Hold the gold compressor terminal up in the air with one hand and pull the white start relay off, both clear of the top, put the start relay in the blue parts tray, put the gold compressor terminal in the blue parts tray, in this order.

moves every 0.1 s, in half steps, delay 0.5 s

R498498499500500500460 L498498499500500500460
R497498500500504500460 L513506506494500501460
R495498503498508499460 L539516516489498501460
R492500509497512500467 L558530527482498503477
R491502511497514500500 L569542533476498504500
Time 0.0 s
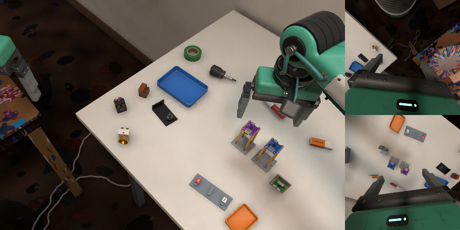C556 R553627334499600500401499516110e600584252 L422612335501600500401501516110e332570312

R488502511497514500500 L570548534476498504500
R486498511497516500500 L572554532475498503500
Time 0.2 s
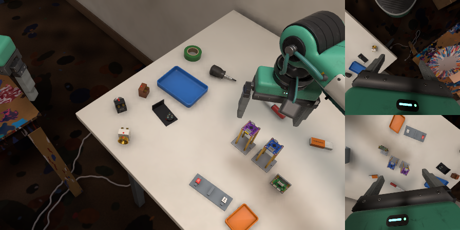C556 R553627334499600500401499516099e599584253 L423612335500600499401501516088e332570312

R486498511496518502500 L569558533475498503500
R487500513496518502500 L567562531475498503500e595540528
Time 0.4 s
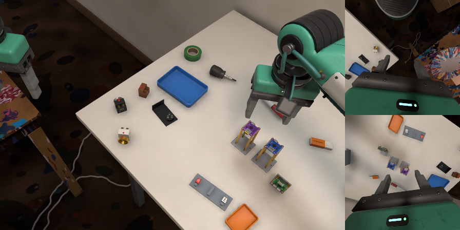C556 R552627335500600499402500520060e599584253 L428615337500600493401501515070e336571315

R489500514499518502500 L564566532476496501500e599540524
R487500513499518502500 L564568529476496501500e601554518
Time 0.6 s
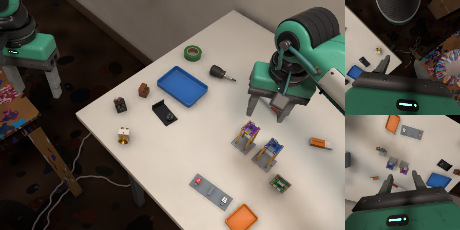C556 R552628336499600498403500525055e598584255 L436620341498599483401500514058e345574320

R487498510497516500500 L558570524475498503500e605560510
R487498510497514500500 L555572521476498501500e608560503
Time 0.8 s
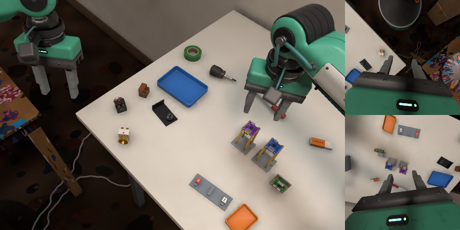C556 R550628338499600497405500531055e597584258 L444626345497596473401500513054e356578325

R488500508499512502500 L546572517479498501500e599558495
R490498510499512502500 L536570509480498502500e593552488
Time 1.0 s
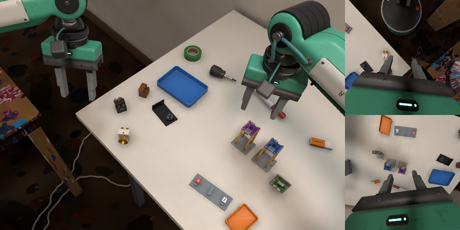C556 R549628340497600495408499538055e596584260 L452634349496593463401500512054e366582328

R492498507497512500500 L526562500486498501500
R491496505499510502500 L513552493492498501500
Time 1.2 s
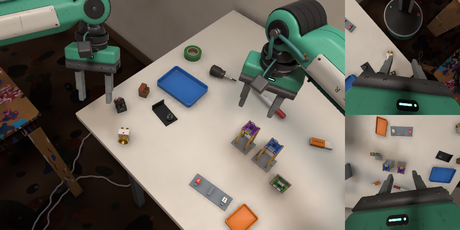C556 R548628341496600495410499545055e595583261 L459641352495589454401500511054e377588330

R492498504 L503536493
R494498501500502500500 L499514494
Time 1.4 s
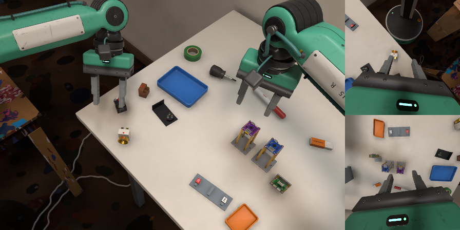C556 R547628343496600494413500549055e594583263 L466650354495584445401500510054e389594330

hold
hold
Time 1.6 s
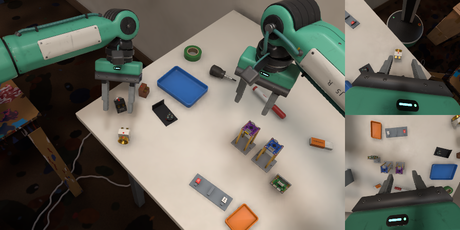C556 R546628344495600493415499553055e593584264 L470658355494579439400500509054e399600329

hold
hold
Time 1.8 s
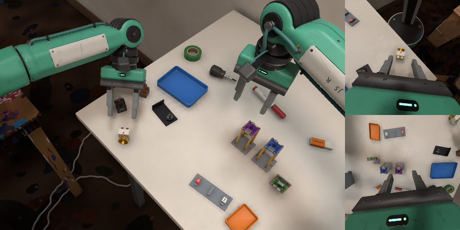C556 R545628344494600493417499556055e592584265 L471663354494577437400500509054e403604328

hold
R495496496 L495496496
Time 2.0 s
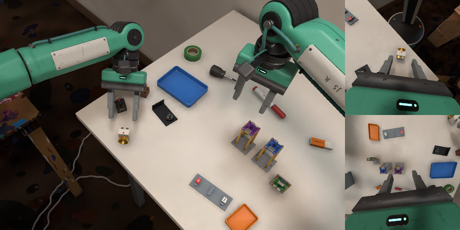C556 R545629345494600493417499556055e592584266 L471664354494578437400500509054e404605327

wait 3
L502522491
L507544482
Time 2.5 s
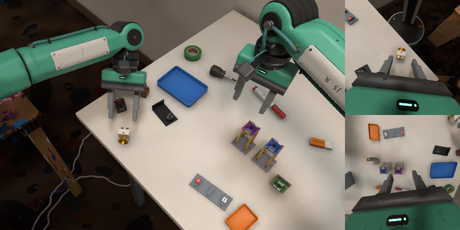C556 R545629345494600493417499556055e592584266 L471664354494578437400500509054e404605327

L505546475
L500536474
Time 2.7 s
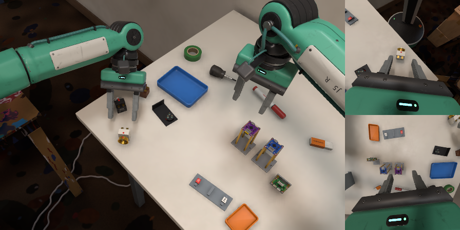C556 R545628344494600493417499556055e592584266 L471664354494578438400500509054e403605328

L495526478
L495516483
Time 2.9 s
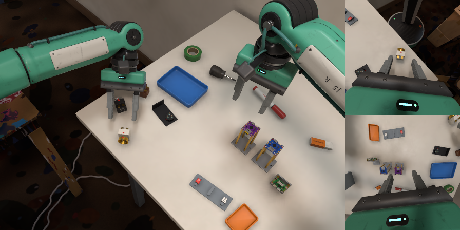C556 R545628344494600493417499556055e592584266 L471664354494578438400500509054e403605328

L496508489
Le508500499
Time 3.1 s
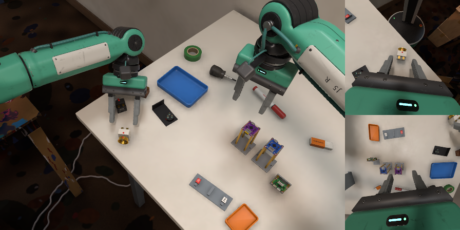C556 R545628344494600493417499556055e592584266 L472669352494578437400500509054e404608327

hold
hold
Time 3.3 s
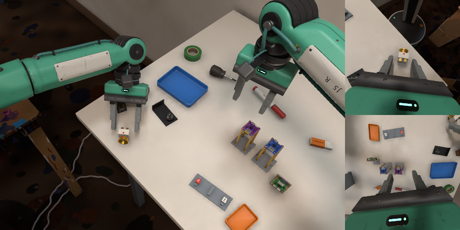C556 R545628344494600493417499556055e592584266 L472673350494578437400500509054e403611327

L498498499500500500460
L498498499500500500460
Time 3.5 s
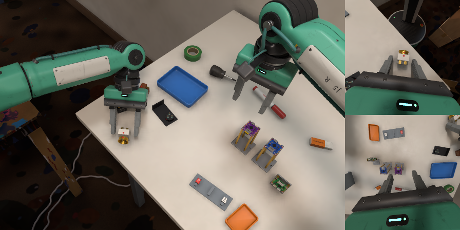C556 R545628344494600493417499556055e592584266 L472675348494578438400500509054e401612327

L497498497500500500460
L497498497500500500470
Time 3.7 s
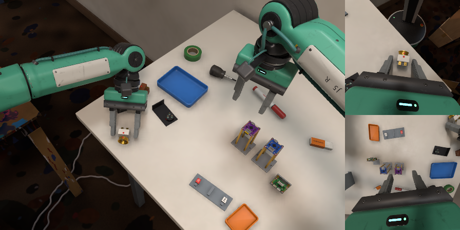C556 R545628344494600493417499556055e592584266 L472676348494578437400500509054e401612327

R496496499500502500500 L497494497
R491498505499508502500 L500480500
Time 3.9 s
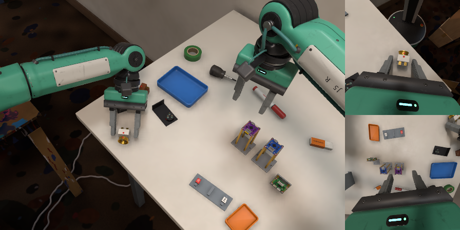C556 R545628344494600493417499556055e592583266 L472676348494578437400500509054e401612327

R486500514497518500500 L502464501
R481502520496524502500 L506456505498494499500
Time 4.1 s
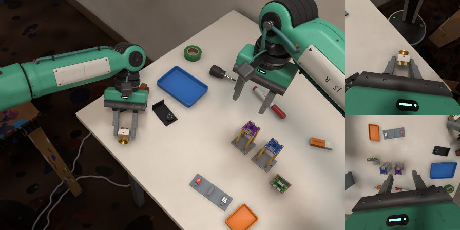C556 R545628344494600493417499556055e592584266 L472676348494578437400500509030e401612327

R478502524496528505500 L512456510496484499500
R477502525496530505500 L520460514493476499500
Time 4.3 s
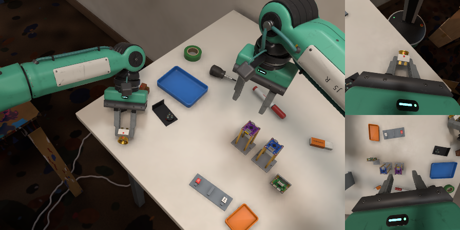C556 R545628344494600493417499556055e592584266 L472676348494578437400500509030e401612327

R477502525496532505500 L524464515491470498500
R476500527496532505500 L529468518491466498500e520494498
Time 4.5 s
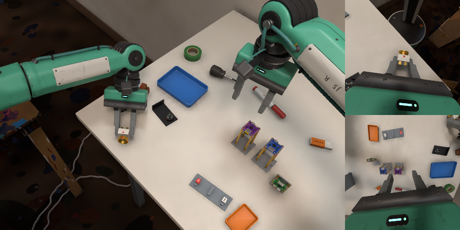C556 R544628345493599492419499559055e592584266 L472674348494578437400500509030e401611327

R476500527496532505500 L529472521491464498500e524494499
R476502527498532506500 L532474524491466498500e528496494
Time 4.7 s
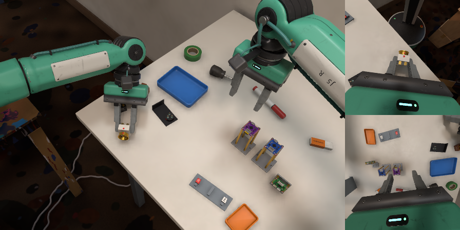C556 R542629347492599491425500566055e590584269 L473669349496578437400500507030e401609327

R476504527498532506500 L533478526493466497500
R479504526498532506500 L534482528493466497500
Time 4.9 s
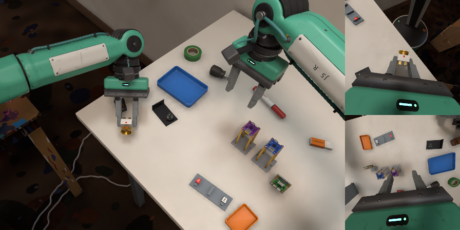C556 R540629350489599490433499574055e588584272 L475665350501576435400500498030e402608327

R477504528499532504500 L534484528491466495500
R476506527501532506500e483502517 L534486528492466494500
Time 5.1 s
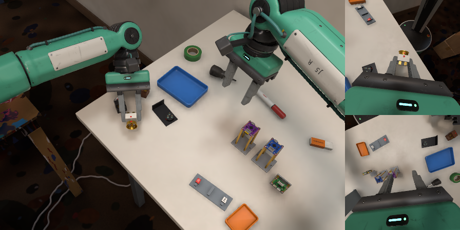C556 R538630354486598490443500582055e586585274 L478662353510573433401500485030e403607327

R476506527499532507500 L534488528494466495500
R476506527499532507500 L534488528494466495500
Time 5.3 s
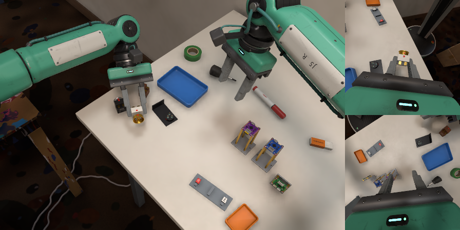C556 R535630357482598491454500589055e584585277 L482659356520571432404500472030e405607327

R476510527501532506500 L534488531493466492500
R477510525502530507500 L533490529493466492500
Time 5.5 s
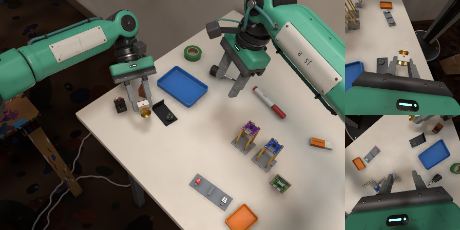C556 R533631360479597492465500594055e582586279 L486657359529568433409500459030e408607326

R477512525502530507500 L534490528495464493500
R478514524501530506500 L533490529496466492500
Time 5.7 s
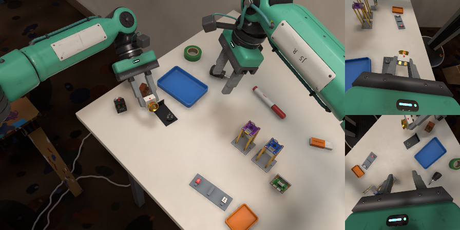C556 R530632364476597494477500597055e581586280 L491656363539565435415500448030e410608326

R477512522501530506500 L532490531496468492500
R481512520503528505500 L529492528498470493500
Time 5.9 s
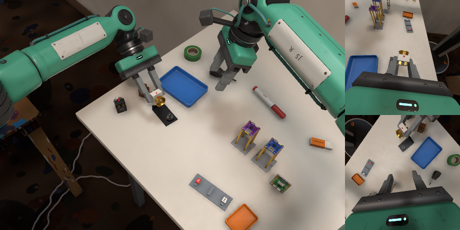C556 R528633367472596497490500599055e579587282 L495655366549563439422499437030e411608325

R485512516503524505500 L525492523498474493500
R486510511502520504500 L519494518498478493500
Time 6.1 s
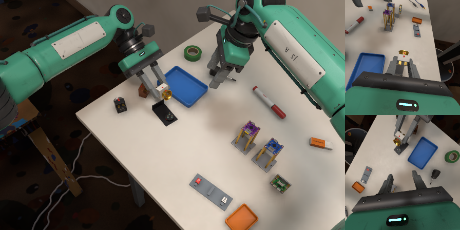C556 R526634370470595501502500600055e578588283 L499654370558559445431499427030e412609325

R487508510502516504500 L514494514499482494500
R491504505 L507494508500488497500
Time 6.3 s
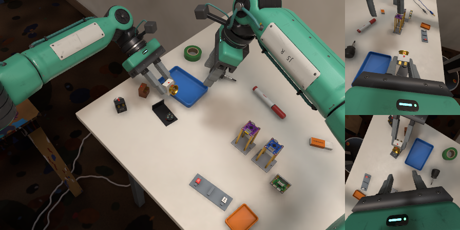C556 R523636373468595504513500599055e577589284 L503653374567557452441500419030e411610325

hold
hold
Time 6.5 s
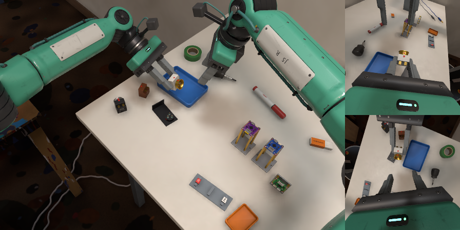C556 R521638376467594509524500597055e577590284 L507652378573555459451500413030e411611325

hold
hold
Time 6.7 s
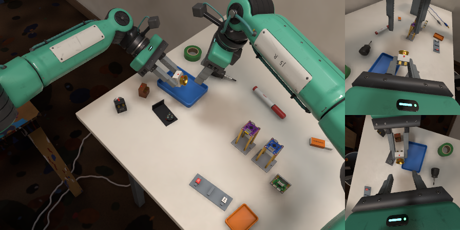C556 R520639377466593512532500595055e576591284 L510652380578552465459500409030e410612325

hold
L497496495
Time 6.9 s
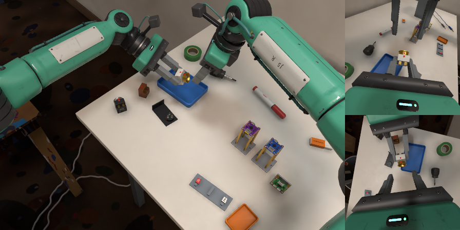C556 R519640378465593513536500593055e576592284 L511652382580551469464500407030e409612325

hold
L497498495
hold
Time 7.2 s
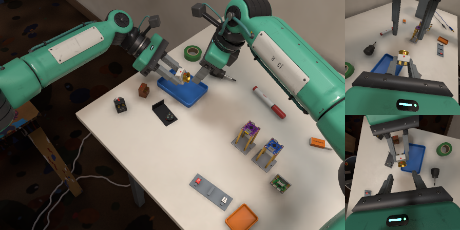C556 R519640378465593513535500594055e576592284 L511652382580551469464500407030e409612325

hold
R482512503502502501500
R467526509 L497496495
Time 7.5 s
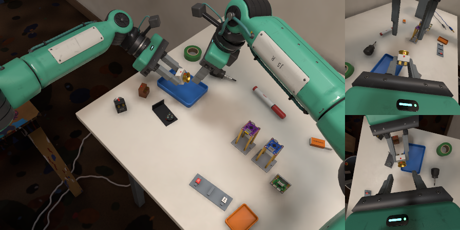C556 R519640378465593513535500594055e576592284 L511652381580551469464500407030e409612325

R468534510503502500500
R479532506
R487524503
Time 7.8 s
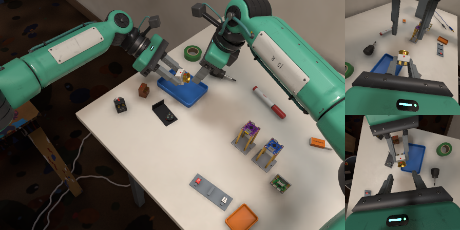C556 R519640378465593513535500594055e576592284 L511652381580551469464500407030e409613325

R492516501
R494508498
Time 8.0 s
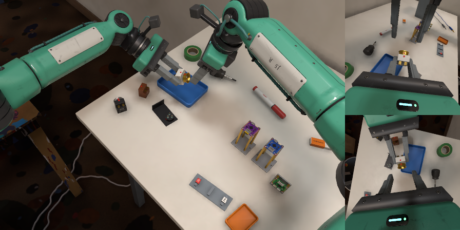C556 R517642379464592514536500593055e576592285 L511652381580551469464500407030e409613325

hold
hold
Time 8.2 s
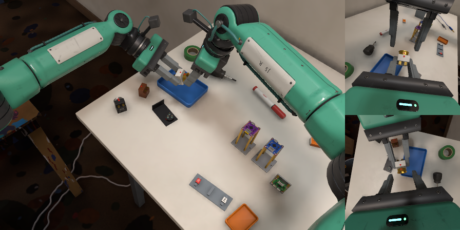C556 R514646380465592515537499593055e574594287 L511652381580551469464500407030e408613325

R498500499502500501488
R498504499
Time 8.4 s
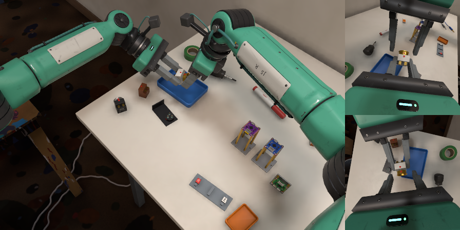C556 R513649381465592515537499593055e573596287 L511652381580551469464500407030e408613325

R498502496502500501500
hold
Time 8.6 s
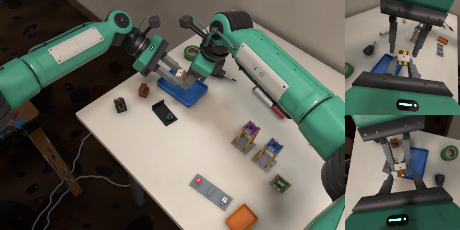C556 R513650381465592515537499593055e573596287 L511652381580551469464500407030e408613325

hold
hold
hold
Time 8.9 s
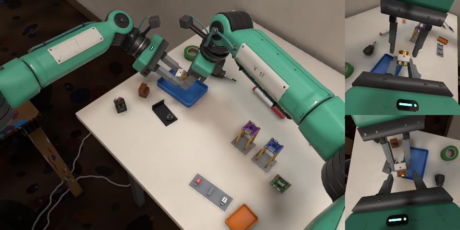C556 R513650381464592516537498593047e573596287 L511652381580551469464500407030e408613325

R498498499
hold
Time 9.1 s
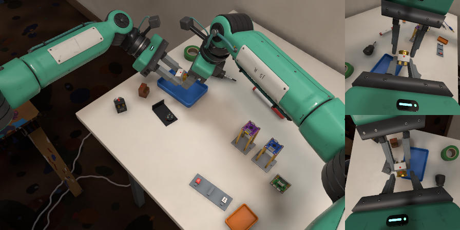C556 R513651381464592516537498593043e573597287 L511652381580551469464500407030e408613325

hold
R497498497500500500460
R497498497500500500460
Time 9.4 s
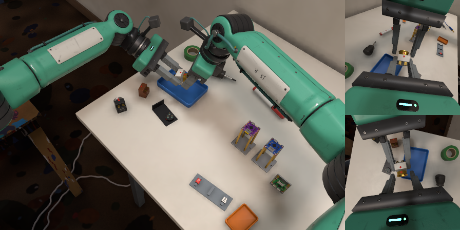C556 R513651381464592516537498593043e574597287 L511652381580551469464500407030e408613325

R498496499500500500460
hold
L495498496
L490500500
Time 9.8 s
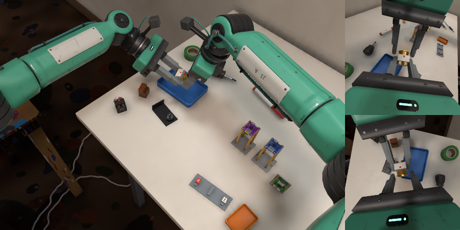C556 R513651381464592516537498593043e573597287 L511652381580551469464500407030e408613325

L484502500
L483502502503508500500
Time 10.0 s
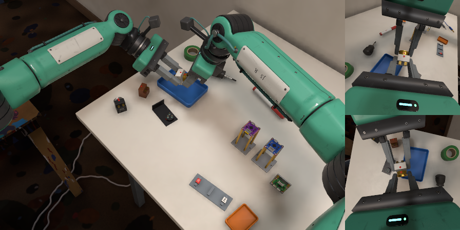C556 R513651381464592516537498593029e573597287 L511652381580551469464500407030e408613325

R503496497 L485502503504512498500
L489502501499496502500e500496500
L487502500493478505500e439508512
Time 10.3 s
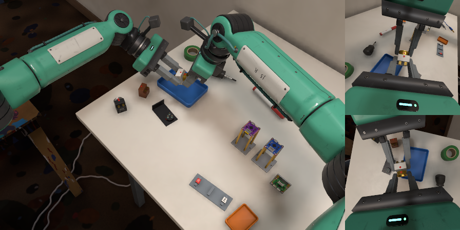C556 R513651381464592516537498593028e573597287 L511652381580551469464500407030e408613325

L484500500497488503500
L485500503506514499500
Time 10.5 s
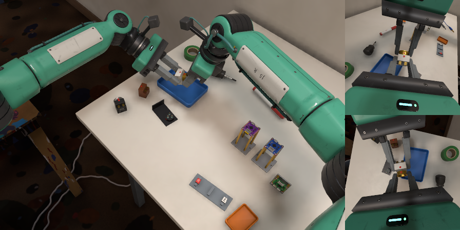C556 R512651381464592516537498593028e573597287 L510652381580551469464500407030e408613325

hold
L493502499497490503500
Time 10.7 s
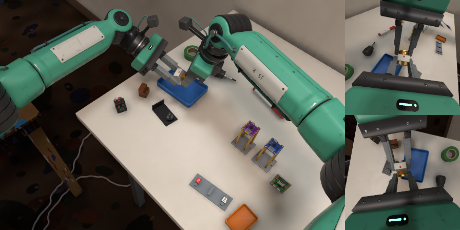C556 R512651381464592517537498593028e573597287 L510652382579550465459502409030e413612324

L486502499495480503500
L482500503502500501500
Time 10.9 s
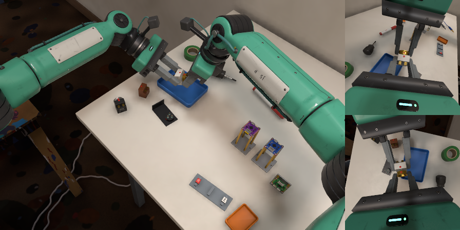C556 R512651381463591516537499593028e573597287 L510652381581551470466499406030e406613326

L486500504507518498500
L493500502502504501500
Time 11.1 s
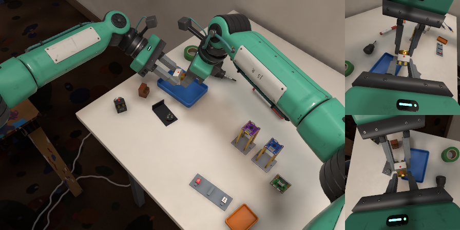C556 R511651381464592517537498593028e573597287 L509652382580551467461501408030e410612325

L491502498495480503500
L484500500499488502500
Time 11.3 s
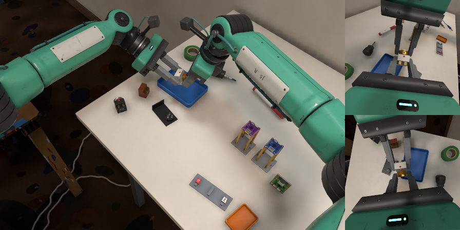C556 R513651381463591516537499593028e573597287 L510652382580551468463500407030e408612325

L483500505506514499500
L490500502
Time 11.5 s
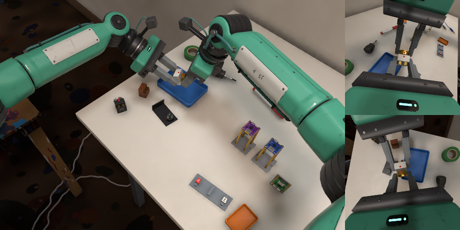C556 R511651381464592516537498593028e573597287 L509652382580551469464500407030e407613325

L493502499497490503500
L486502499495478503500
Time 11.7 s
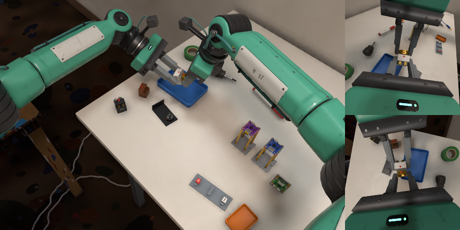C556 R512651381463592516537498593028e573597287 L510652382579551467461500408030e411612325

R500494497 L482500500499492502500
L486500501503508500500
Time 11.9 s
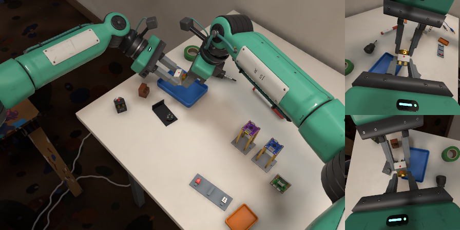C556 R512651381463592516537498593028e573597287 L509652382581551470466499406030e405613326

hold
hold
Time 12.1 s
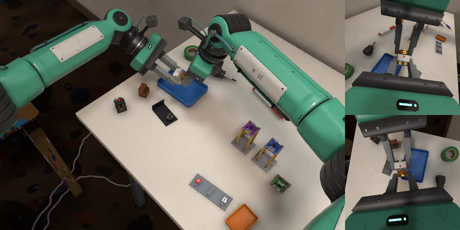C556 R512651381464592517537498593028e573597287 L509652382579551466460501408030e412612324

R505494497
hold
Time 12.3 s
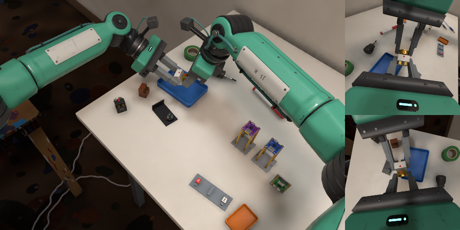C556 R512651381463591516536499593028e573597287 L510652382581551471467499406030e404614326

L487500503502502501500
L486502504504510501500
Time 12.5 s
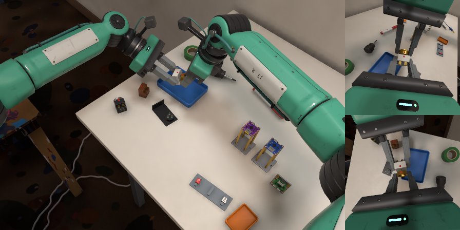C556 R511651381464592516537498593028e573597287 L509652382581551469464500407030e406613325

L485502503
L486502501497490503500
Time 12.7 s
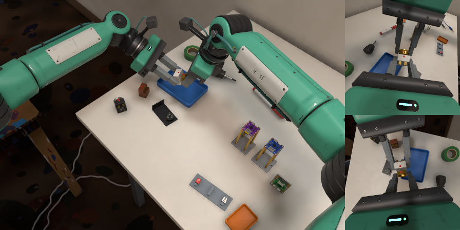C556 R512651381463592516537498593028e573597287 L509652382580551469464500407030e407613325

L482502500495478503500e436508515
L480502502499494502500e487498503
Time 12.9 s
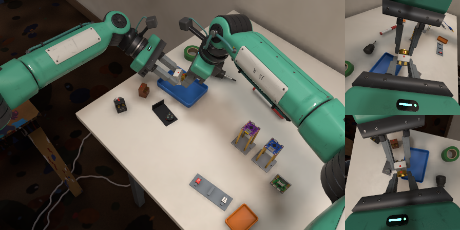C556 R512651381463592516537498593028e573597287 L509652382580551469464500407030e407613325

L485500506506516499500
L489502504504510501500
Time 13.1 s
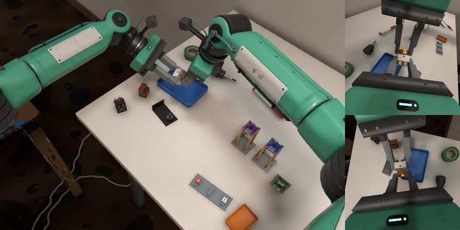C556 R512651381464592517537498593028e573597287 L509652382579551466460501408030e411612324

L490502500496486505500
L486500499496484502500
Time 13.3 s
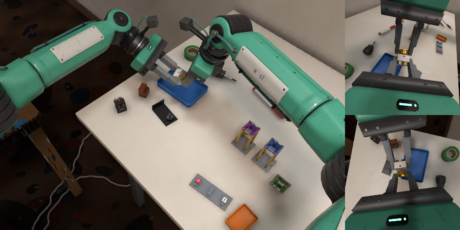C556 R512651381463591516537498593028e573597287 L509653382580551468462500407030e409613325

L491494498504506498500
L498496499507516498500
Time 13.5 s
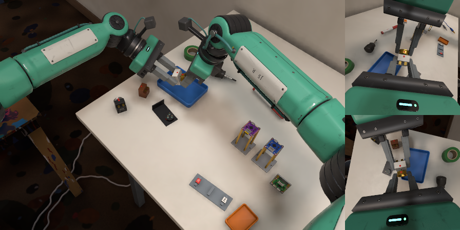C556 R511651381463592516537498593028e573598287 L508652382581550470465499406030e405613326

L502498494499500502500
L496498492493482502500
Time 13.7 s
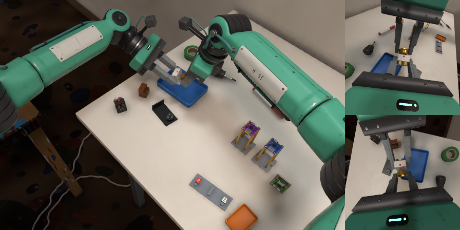C556 R512651381463592516537498593028e573597287 L509653382579551466460501408030e411612325

L489498494497488500500
L493496497501506498500
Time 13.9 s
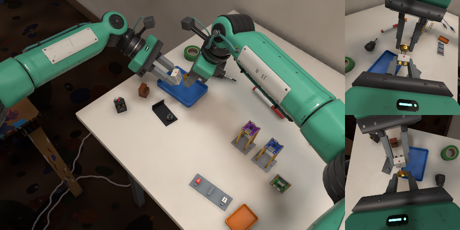C556 R513651381464592516537498593028e573597287 L507653383581551471467499406030e404613326

L501496496501510498500
hold
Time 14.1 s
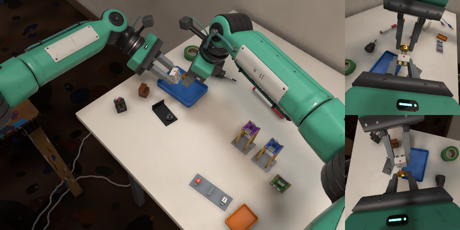C556 R512650381464592516537498593028e573597287 L507653383579551467461502408030e410612325

hold
L494496498
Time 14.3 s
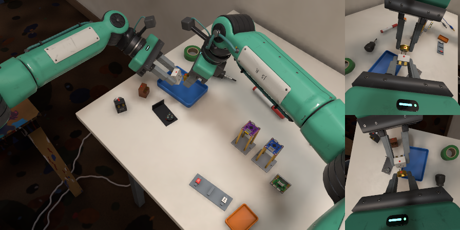C556 R513651381463592516537498593028e573597287 L508653383580552471467499406030e404613326

hold
hold
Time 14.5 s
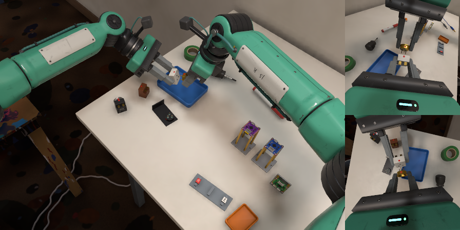C556 R512650381464592516537498593028e573597287 L506653383580551470465499406030e405613326

L488502498
L477506502
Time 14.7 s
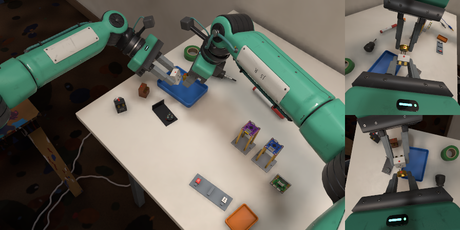C556 R513651381464592516537498593028e573597287 L507653383580551468464499407030e407613325

L468508508
L470510509502498501500
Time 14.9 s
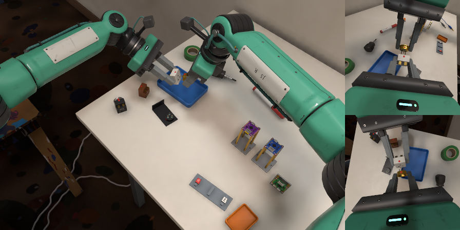C556 R513651381464592516537498593028e573597287 L507653383580551468464499407030e407613325

R505492497 L482512509502494504500
R512488494 L497514513504490508500
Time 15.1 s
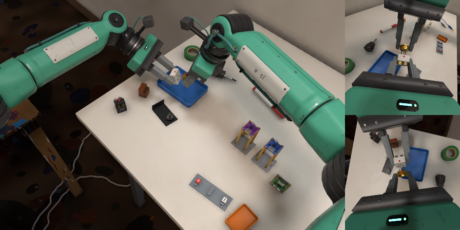C556 R513651381464592516537498593028e573597287 L507653383580551468464499407030e407613325

R516488493 L516512513506484512500
R518490494e503490500 L529512508506480515500
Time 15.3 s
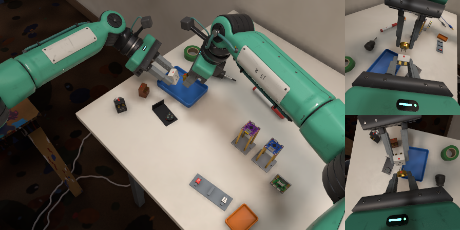C556 R513651381464592516537498593028e573597287 L505654383580551469464500407030e405614325

R521494494e504494498 L536512506506476518500e522482502
R522498495 L539510506505476519500
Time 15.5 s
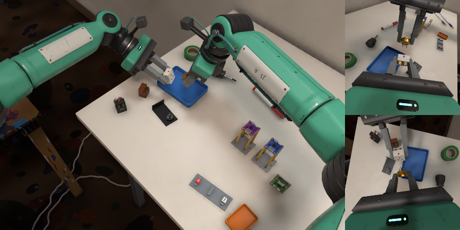C556 R513651381464592516537498593028e573597287 L502655385580552469464500407030e404614326

R519502495 L537510505503476518500
R517506495 L534516502503476518500
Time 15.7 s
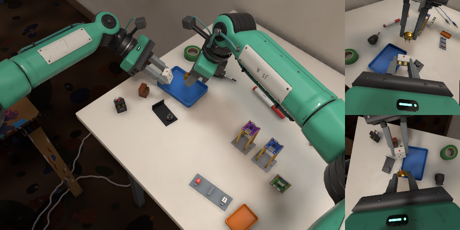C556 R514650380464592516537498593028e574597286 L502657387579554473468500405030e404614326

R515504497 L529516503502480517500
R514504496 L523516500501482514500
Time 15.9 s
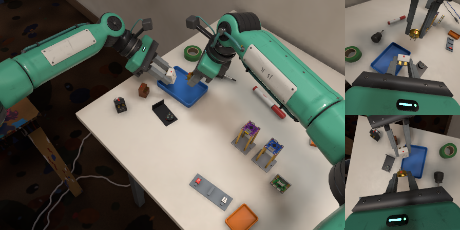C556 R516649380464592516537498593028e575595285 L505659388578559480475500403030e405614326

R514502496 L517516501500484513500
R511500496 L511514499500488510500
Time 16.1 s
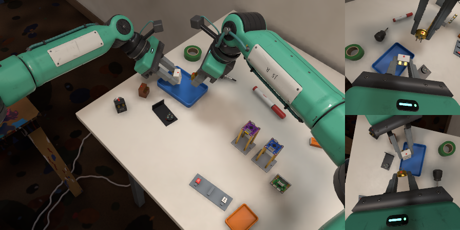C556 R519648380464592516537498593028e577595284 L510660389575565488484500401030e407610326

R505498497 L503508497501492506500
R500498497
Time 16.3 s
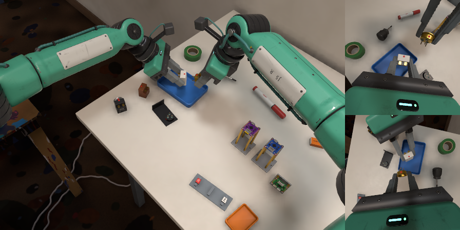C556 R521649379464592516537498593028e577596283 L514663390571571495493500400030e410609325

hold
hold
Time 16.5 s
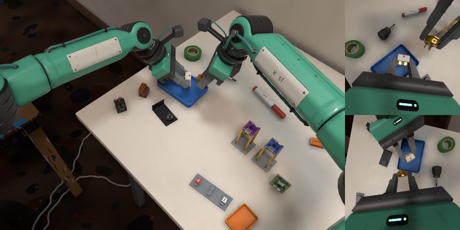C556 R523650379464592516537498593028e578596283 L517665390567575500500500400030e415608324

L501512496
L502528494
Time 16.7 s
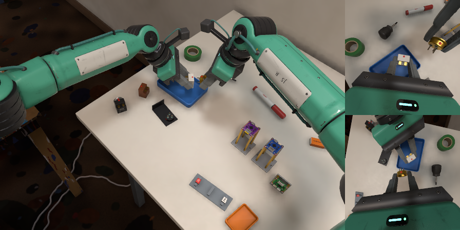C556 R525650379464592516537498593028e579596282 L519667391563577503505500400030e419607323

L501530493
L498522496
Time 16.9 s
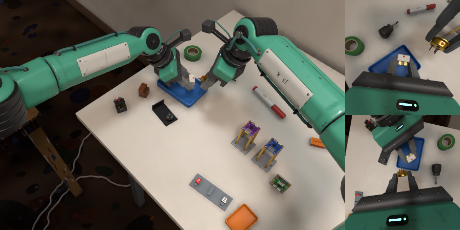C556 R525651379464592516537498593028e579597282 L519667391563578504506500400030e418607323

L497514495
L495510496
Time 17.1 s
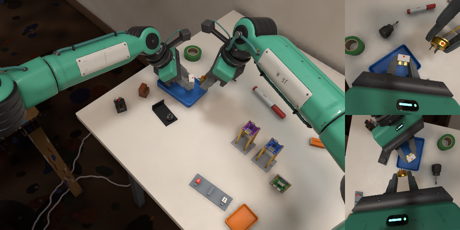C556 R525651379464592516537498593028e579597282 L519667391563578504506500400030e418607323

hold
hold
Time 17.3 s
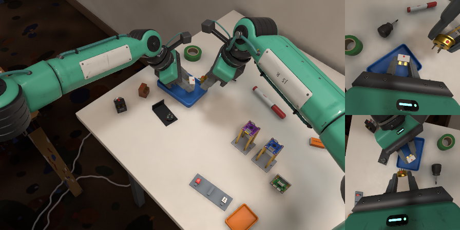C556 R525651379464592516537498593028e579597282 L520671390563578504506500400030e421609322

hold
R498498499 L495498496500500500500
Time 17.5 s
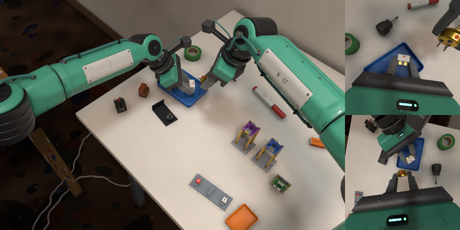C556 R525651379464592516537498593028e579597282 L520674390563578504506500400030e422611321

hold
hold
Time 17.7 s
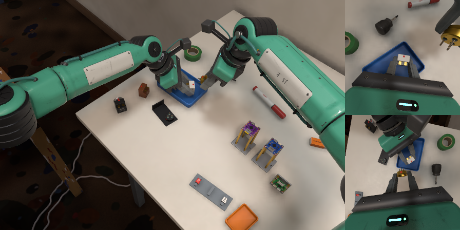C556 R525650379464592516537498593028e579596282 L520675390563577504506500400030e423612320

hold
L497496495
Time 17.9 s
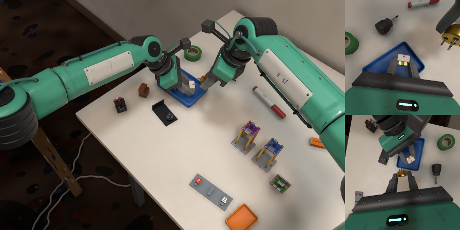C556 R525650379464592516537498593028e579596282 L520675390563577504506500400030e423612320

hold
hold
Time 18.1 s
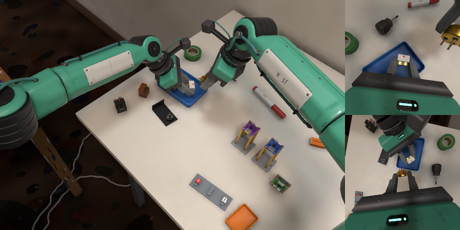C556 R525651379464592516537498593028e579597282 L520675390564577503506499400030e423612320

hold
L497496495500500500515
hold
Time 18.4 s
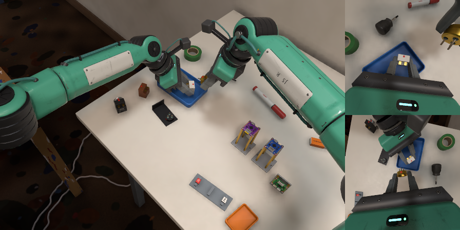C556 R525651379464592516537498593028e579597282 L520675390563577503506500400030e423612320

hold
hold
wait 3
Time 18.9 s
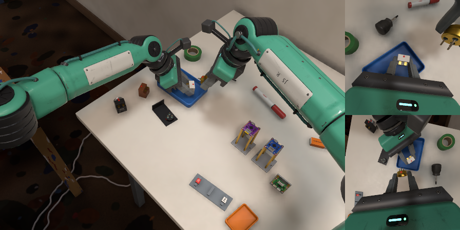C556 R525651379464592516537498593028e579596282 L520675390563577503506499400030e423612320

L490488497
L483472496502500501500
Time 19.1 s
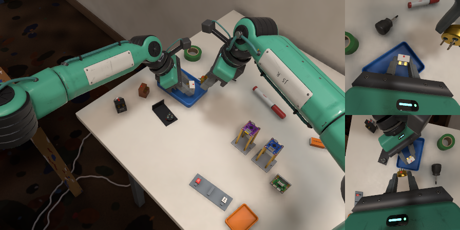C556 R525651379464592516537498593028e579596282 L520675390563577503506499400033e423612320

L468456498
L454446499
R488500508498502496500 L435444504
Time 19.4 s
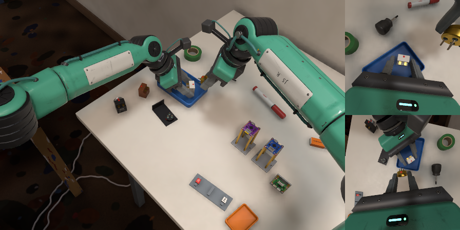C556 R525651379464592516537498593028e579596282 L520675390563577503506499400045e423612320

R473504527496502492500 L421446508
R458510543494504488500 L412452511e416472514
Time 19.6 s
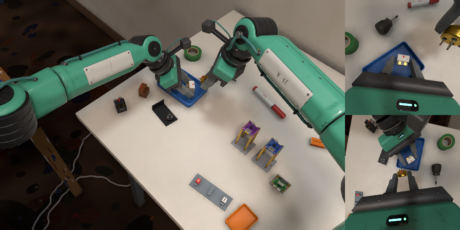C556 R525651379464592516537498593028e579596282 L520674390563577503506499400045e422612321

R448516551494506485500 L406460511e422474511
R447522552494506482500 L404466510e425486506
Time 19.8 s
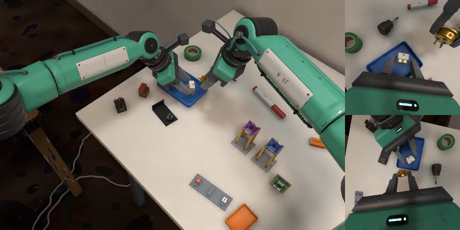C556 R525651379464592516537498593028e579596282 L517670391563578504506500400045e415609324

R451530551494506482500 L404472510e429492502
R459536544494506485500 L412478511e437496498
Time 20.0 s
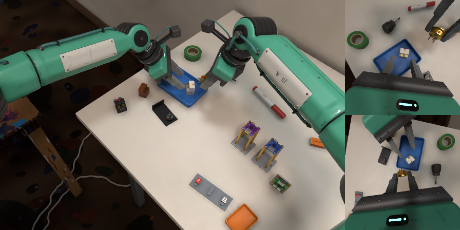C556 R524651380464592516538498593028e578596283 L510664391563578504506501400045e406605327

R465540536494504488500 L422480511e448492497
R474542525496504489500 L434484508e457498493
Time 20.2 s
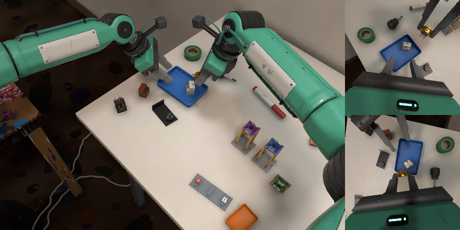C556 R520652384468594514538499592028e571596289 L501658393563578504506501400045e396602329

R482538516496504489500 L445486504e468500495
R491526508498502493500 L463494501
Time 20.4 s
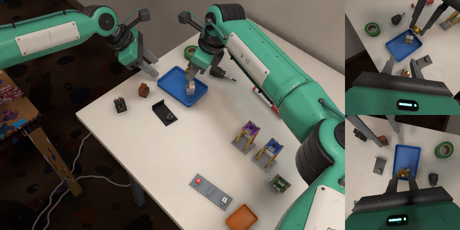C556 R514655391475596511540500591028e561595296 L490655395563578504506500400045e386599330

L484496500
R503502497
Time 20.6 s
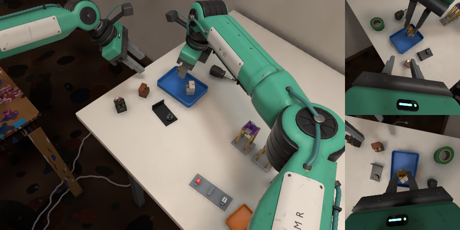C556 R509659396480598509543500591028e550596302 L480652396563578504506500400045e377598330

R503498497
hold
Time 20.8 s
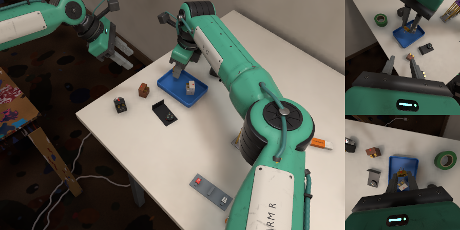C556 R506664399484599507544500590028e541599305 L472651398563578504506501400045e371597329

L500498497
R499496494
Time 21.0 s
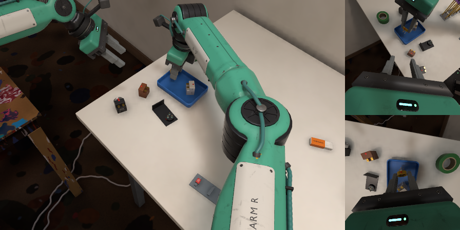C556 R505667401487599506545500590028e534600307 L468650398563578504506500400045e368596328

R501496493 L504498498
hold
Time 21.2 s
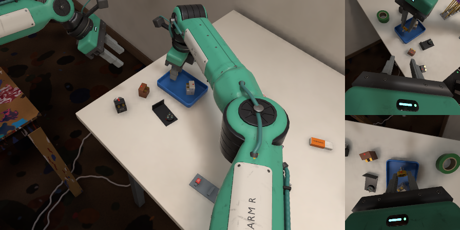C556 R505668401488599506545500590028e534600307 L467650398563578504506500400045e368597328

hold
R501498496
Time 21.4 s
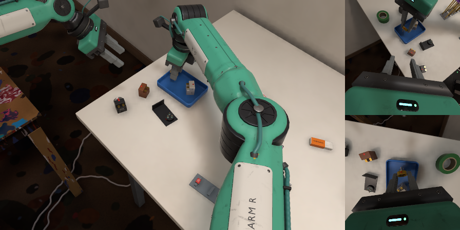C556 R505668401487599506545500590028e534600307 L468650398563578504506500400045e368597328

hold
R501500496
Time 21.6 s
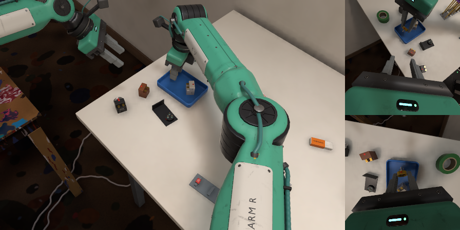C556 R505668401488599506545500590028e534600307 L468650398563578504506500400045e368597328

R498514496 L500498497
R497526495
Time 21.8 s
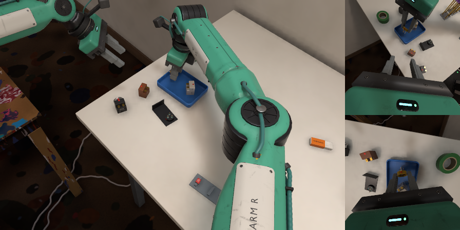C556 R505668401487599506545500590028e535600307 L468650398563578504506500400045e368597328

R497528495501500498500
R498522496
R499516494
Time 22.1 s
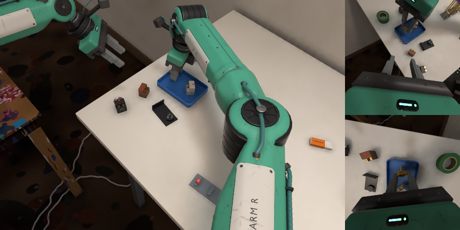C556 R505668401487599506545500590028e535600307 L468650399563578504506500400045e368597328

R501508496
hold
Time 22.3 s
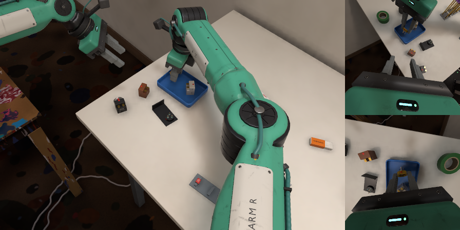C556 R505670400487599506545500590028e535601307 L468650398563578504506500400045e368597328

hold
R503500497500500500516
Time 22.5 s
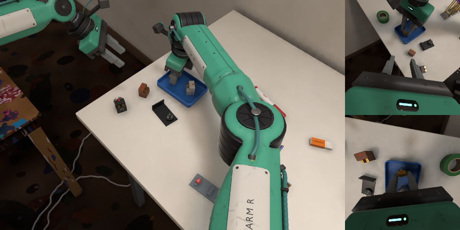C556 R504673400488599506545500589028e534603307 L468650399563578504506500400045e368597328

hold
hold
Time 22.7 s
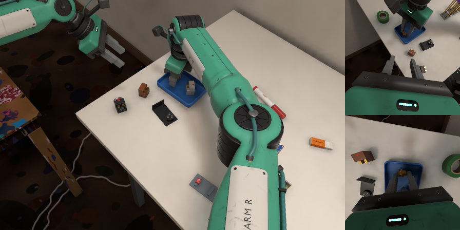C556 R504675400488599506545500590028e533604307 L468650399563578504506500400045e368597328

R498496496
hold
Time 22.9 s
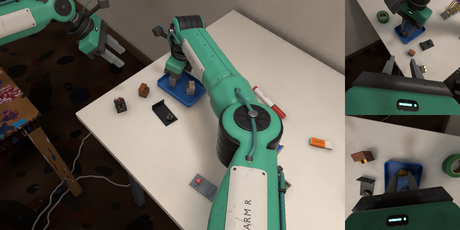C556 R504675400488599507545500589028e533604307 L468650398563578504506500400045e368597328

R499486494
R502468494
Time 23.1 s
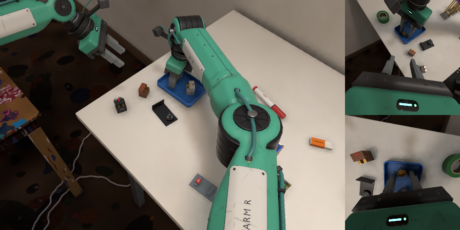C556 R505676400488599506545500589044e533604307 L468650399563578504506500400045e368597328

R503448490
R501432483
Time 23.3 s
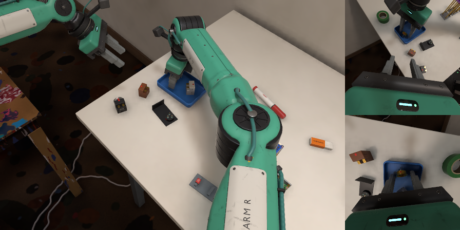C556 R505676400488599506545500589044e533604307 L468650399563578504506500400045e368597328

R500426477
R500428469
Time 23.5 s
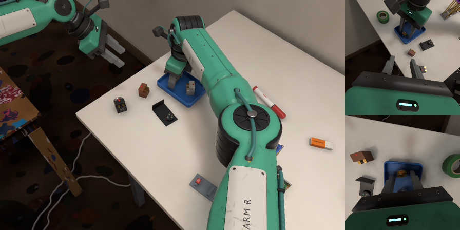C556 R504675400488599506545500590044e533604307 L468650398563578504506500400045e368597328

R500436462
R500450459
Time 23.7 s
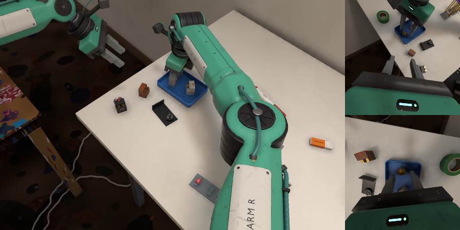C556 R505671400488599507545499589044e535603306 L468650399563578504506500400045e368597328

R500470469
hold
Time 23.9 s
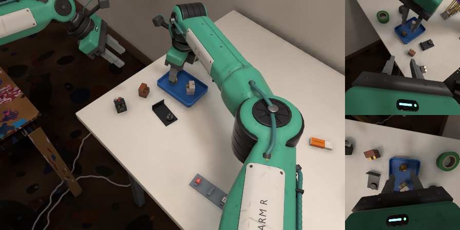C556 R505663398488599507545499590044e539598306 L468650399563578504506500400045e368597328

hold
hold
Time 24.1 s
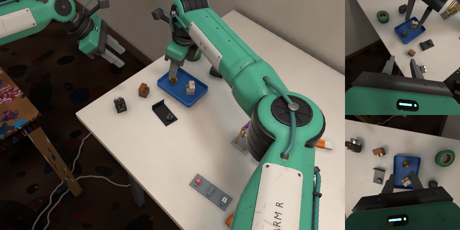C556 R505656395488599507545499590044e544594304 L468650399563578504506500400045e368597328

hold
hold
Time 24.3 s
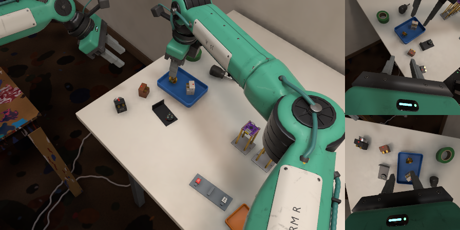C556 R505651391488599507545499590044e550591302 L468650398563578504506500400045e368597328

hold
R500498500
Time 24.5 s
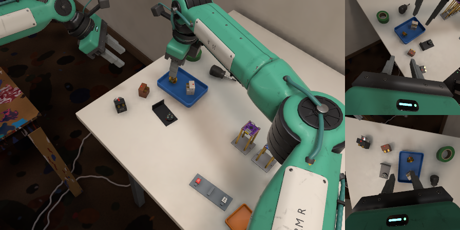C556 R505650390488599507545499590044e551590301 L468650398563578504506500400045e368597328

hold
hold
hold
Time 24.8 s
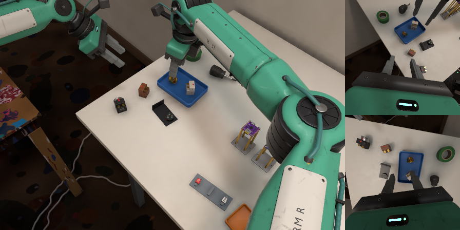C556 R505651390488599506545500590044e551590301 L468650398563578504506500400045e368597328

hold
hold
hold
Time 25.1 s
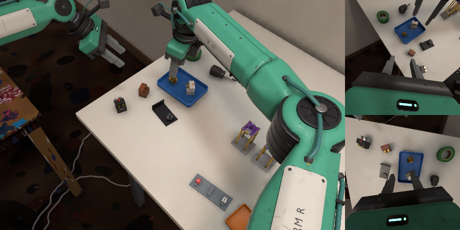C556 R505651390488599506544500590044e551590301 L468650398563578504506500400045e368597328

hold
hold
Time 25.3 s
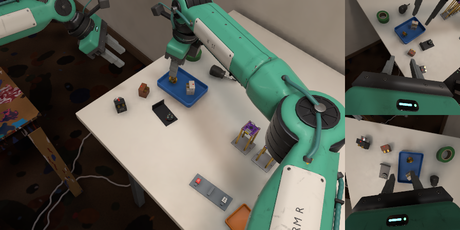C556 R505651391488599506544500590044e551590301 L468650399563578504506500400045e368597328

hold
hold
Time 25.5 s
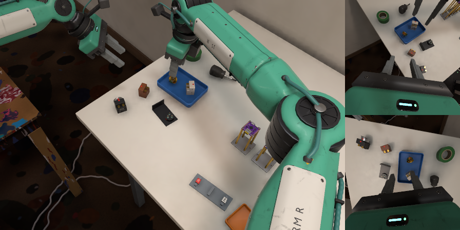C556 R505651391488599506544500590044e551590301 L468650398563578504506500400045e368597328

hold
hold
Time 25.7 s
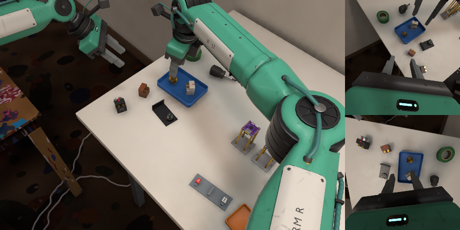C556 R505651391488599506544500590044e551590301 L468650399563578504506500400045e368597328

hold
hold
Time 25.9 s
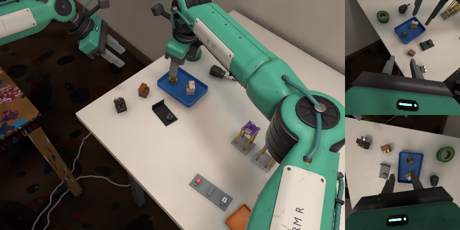C556 R505651391488599506544500590044e551590301 L468650399563578504506500400045e368597328

done
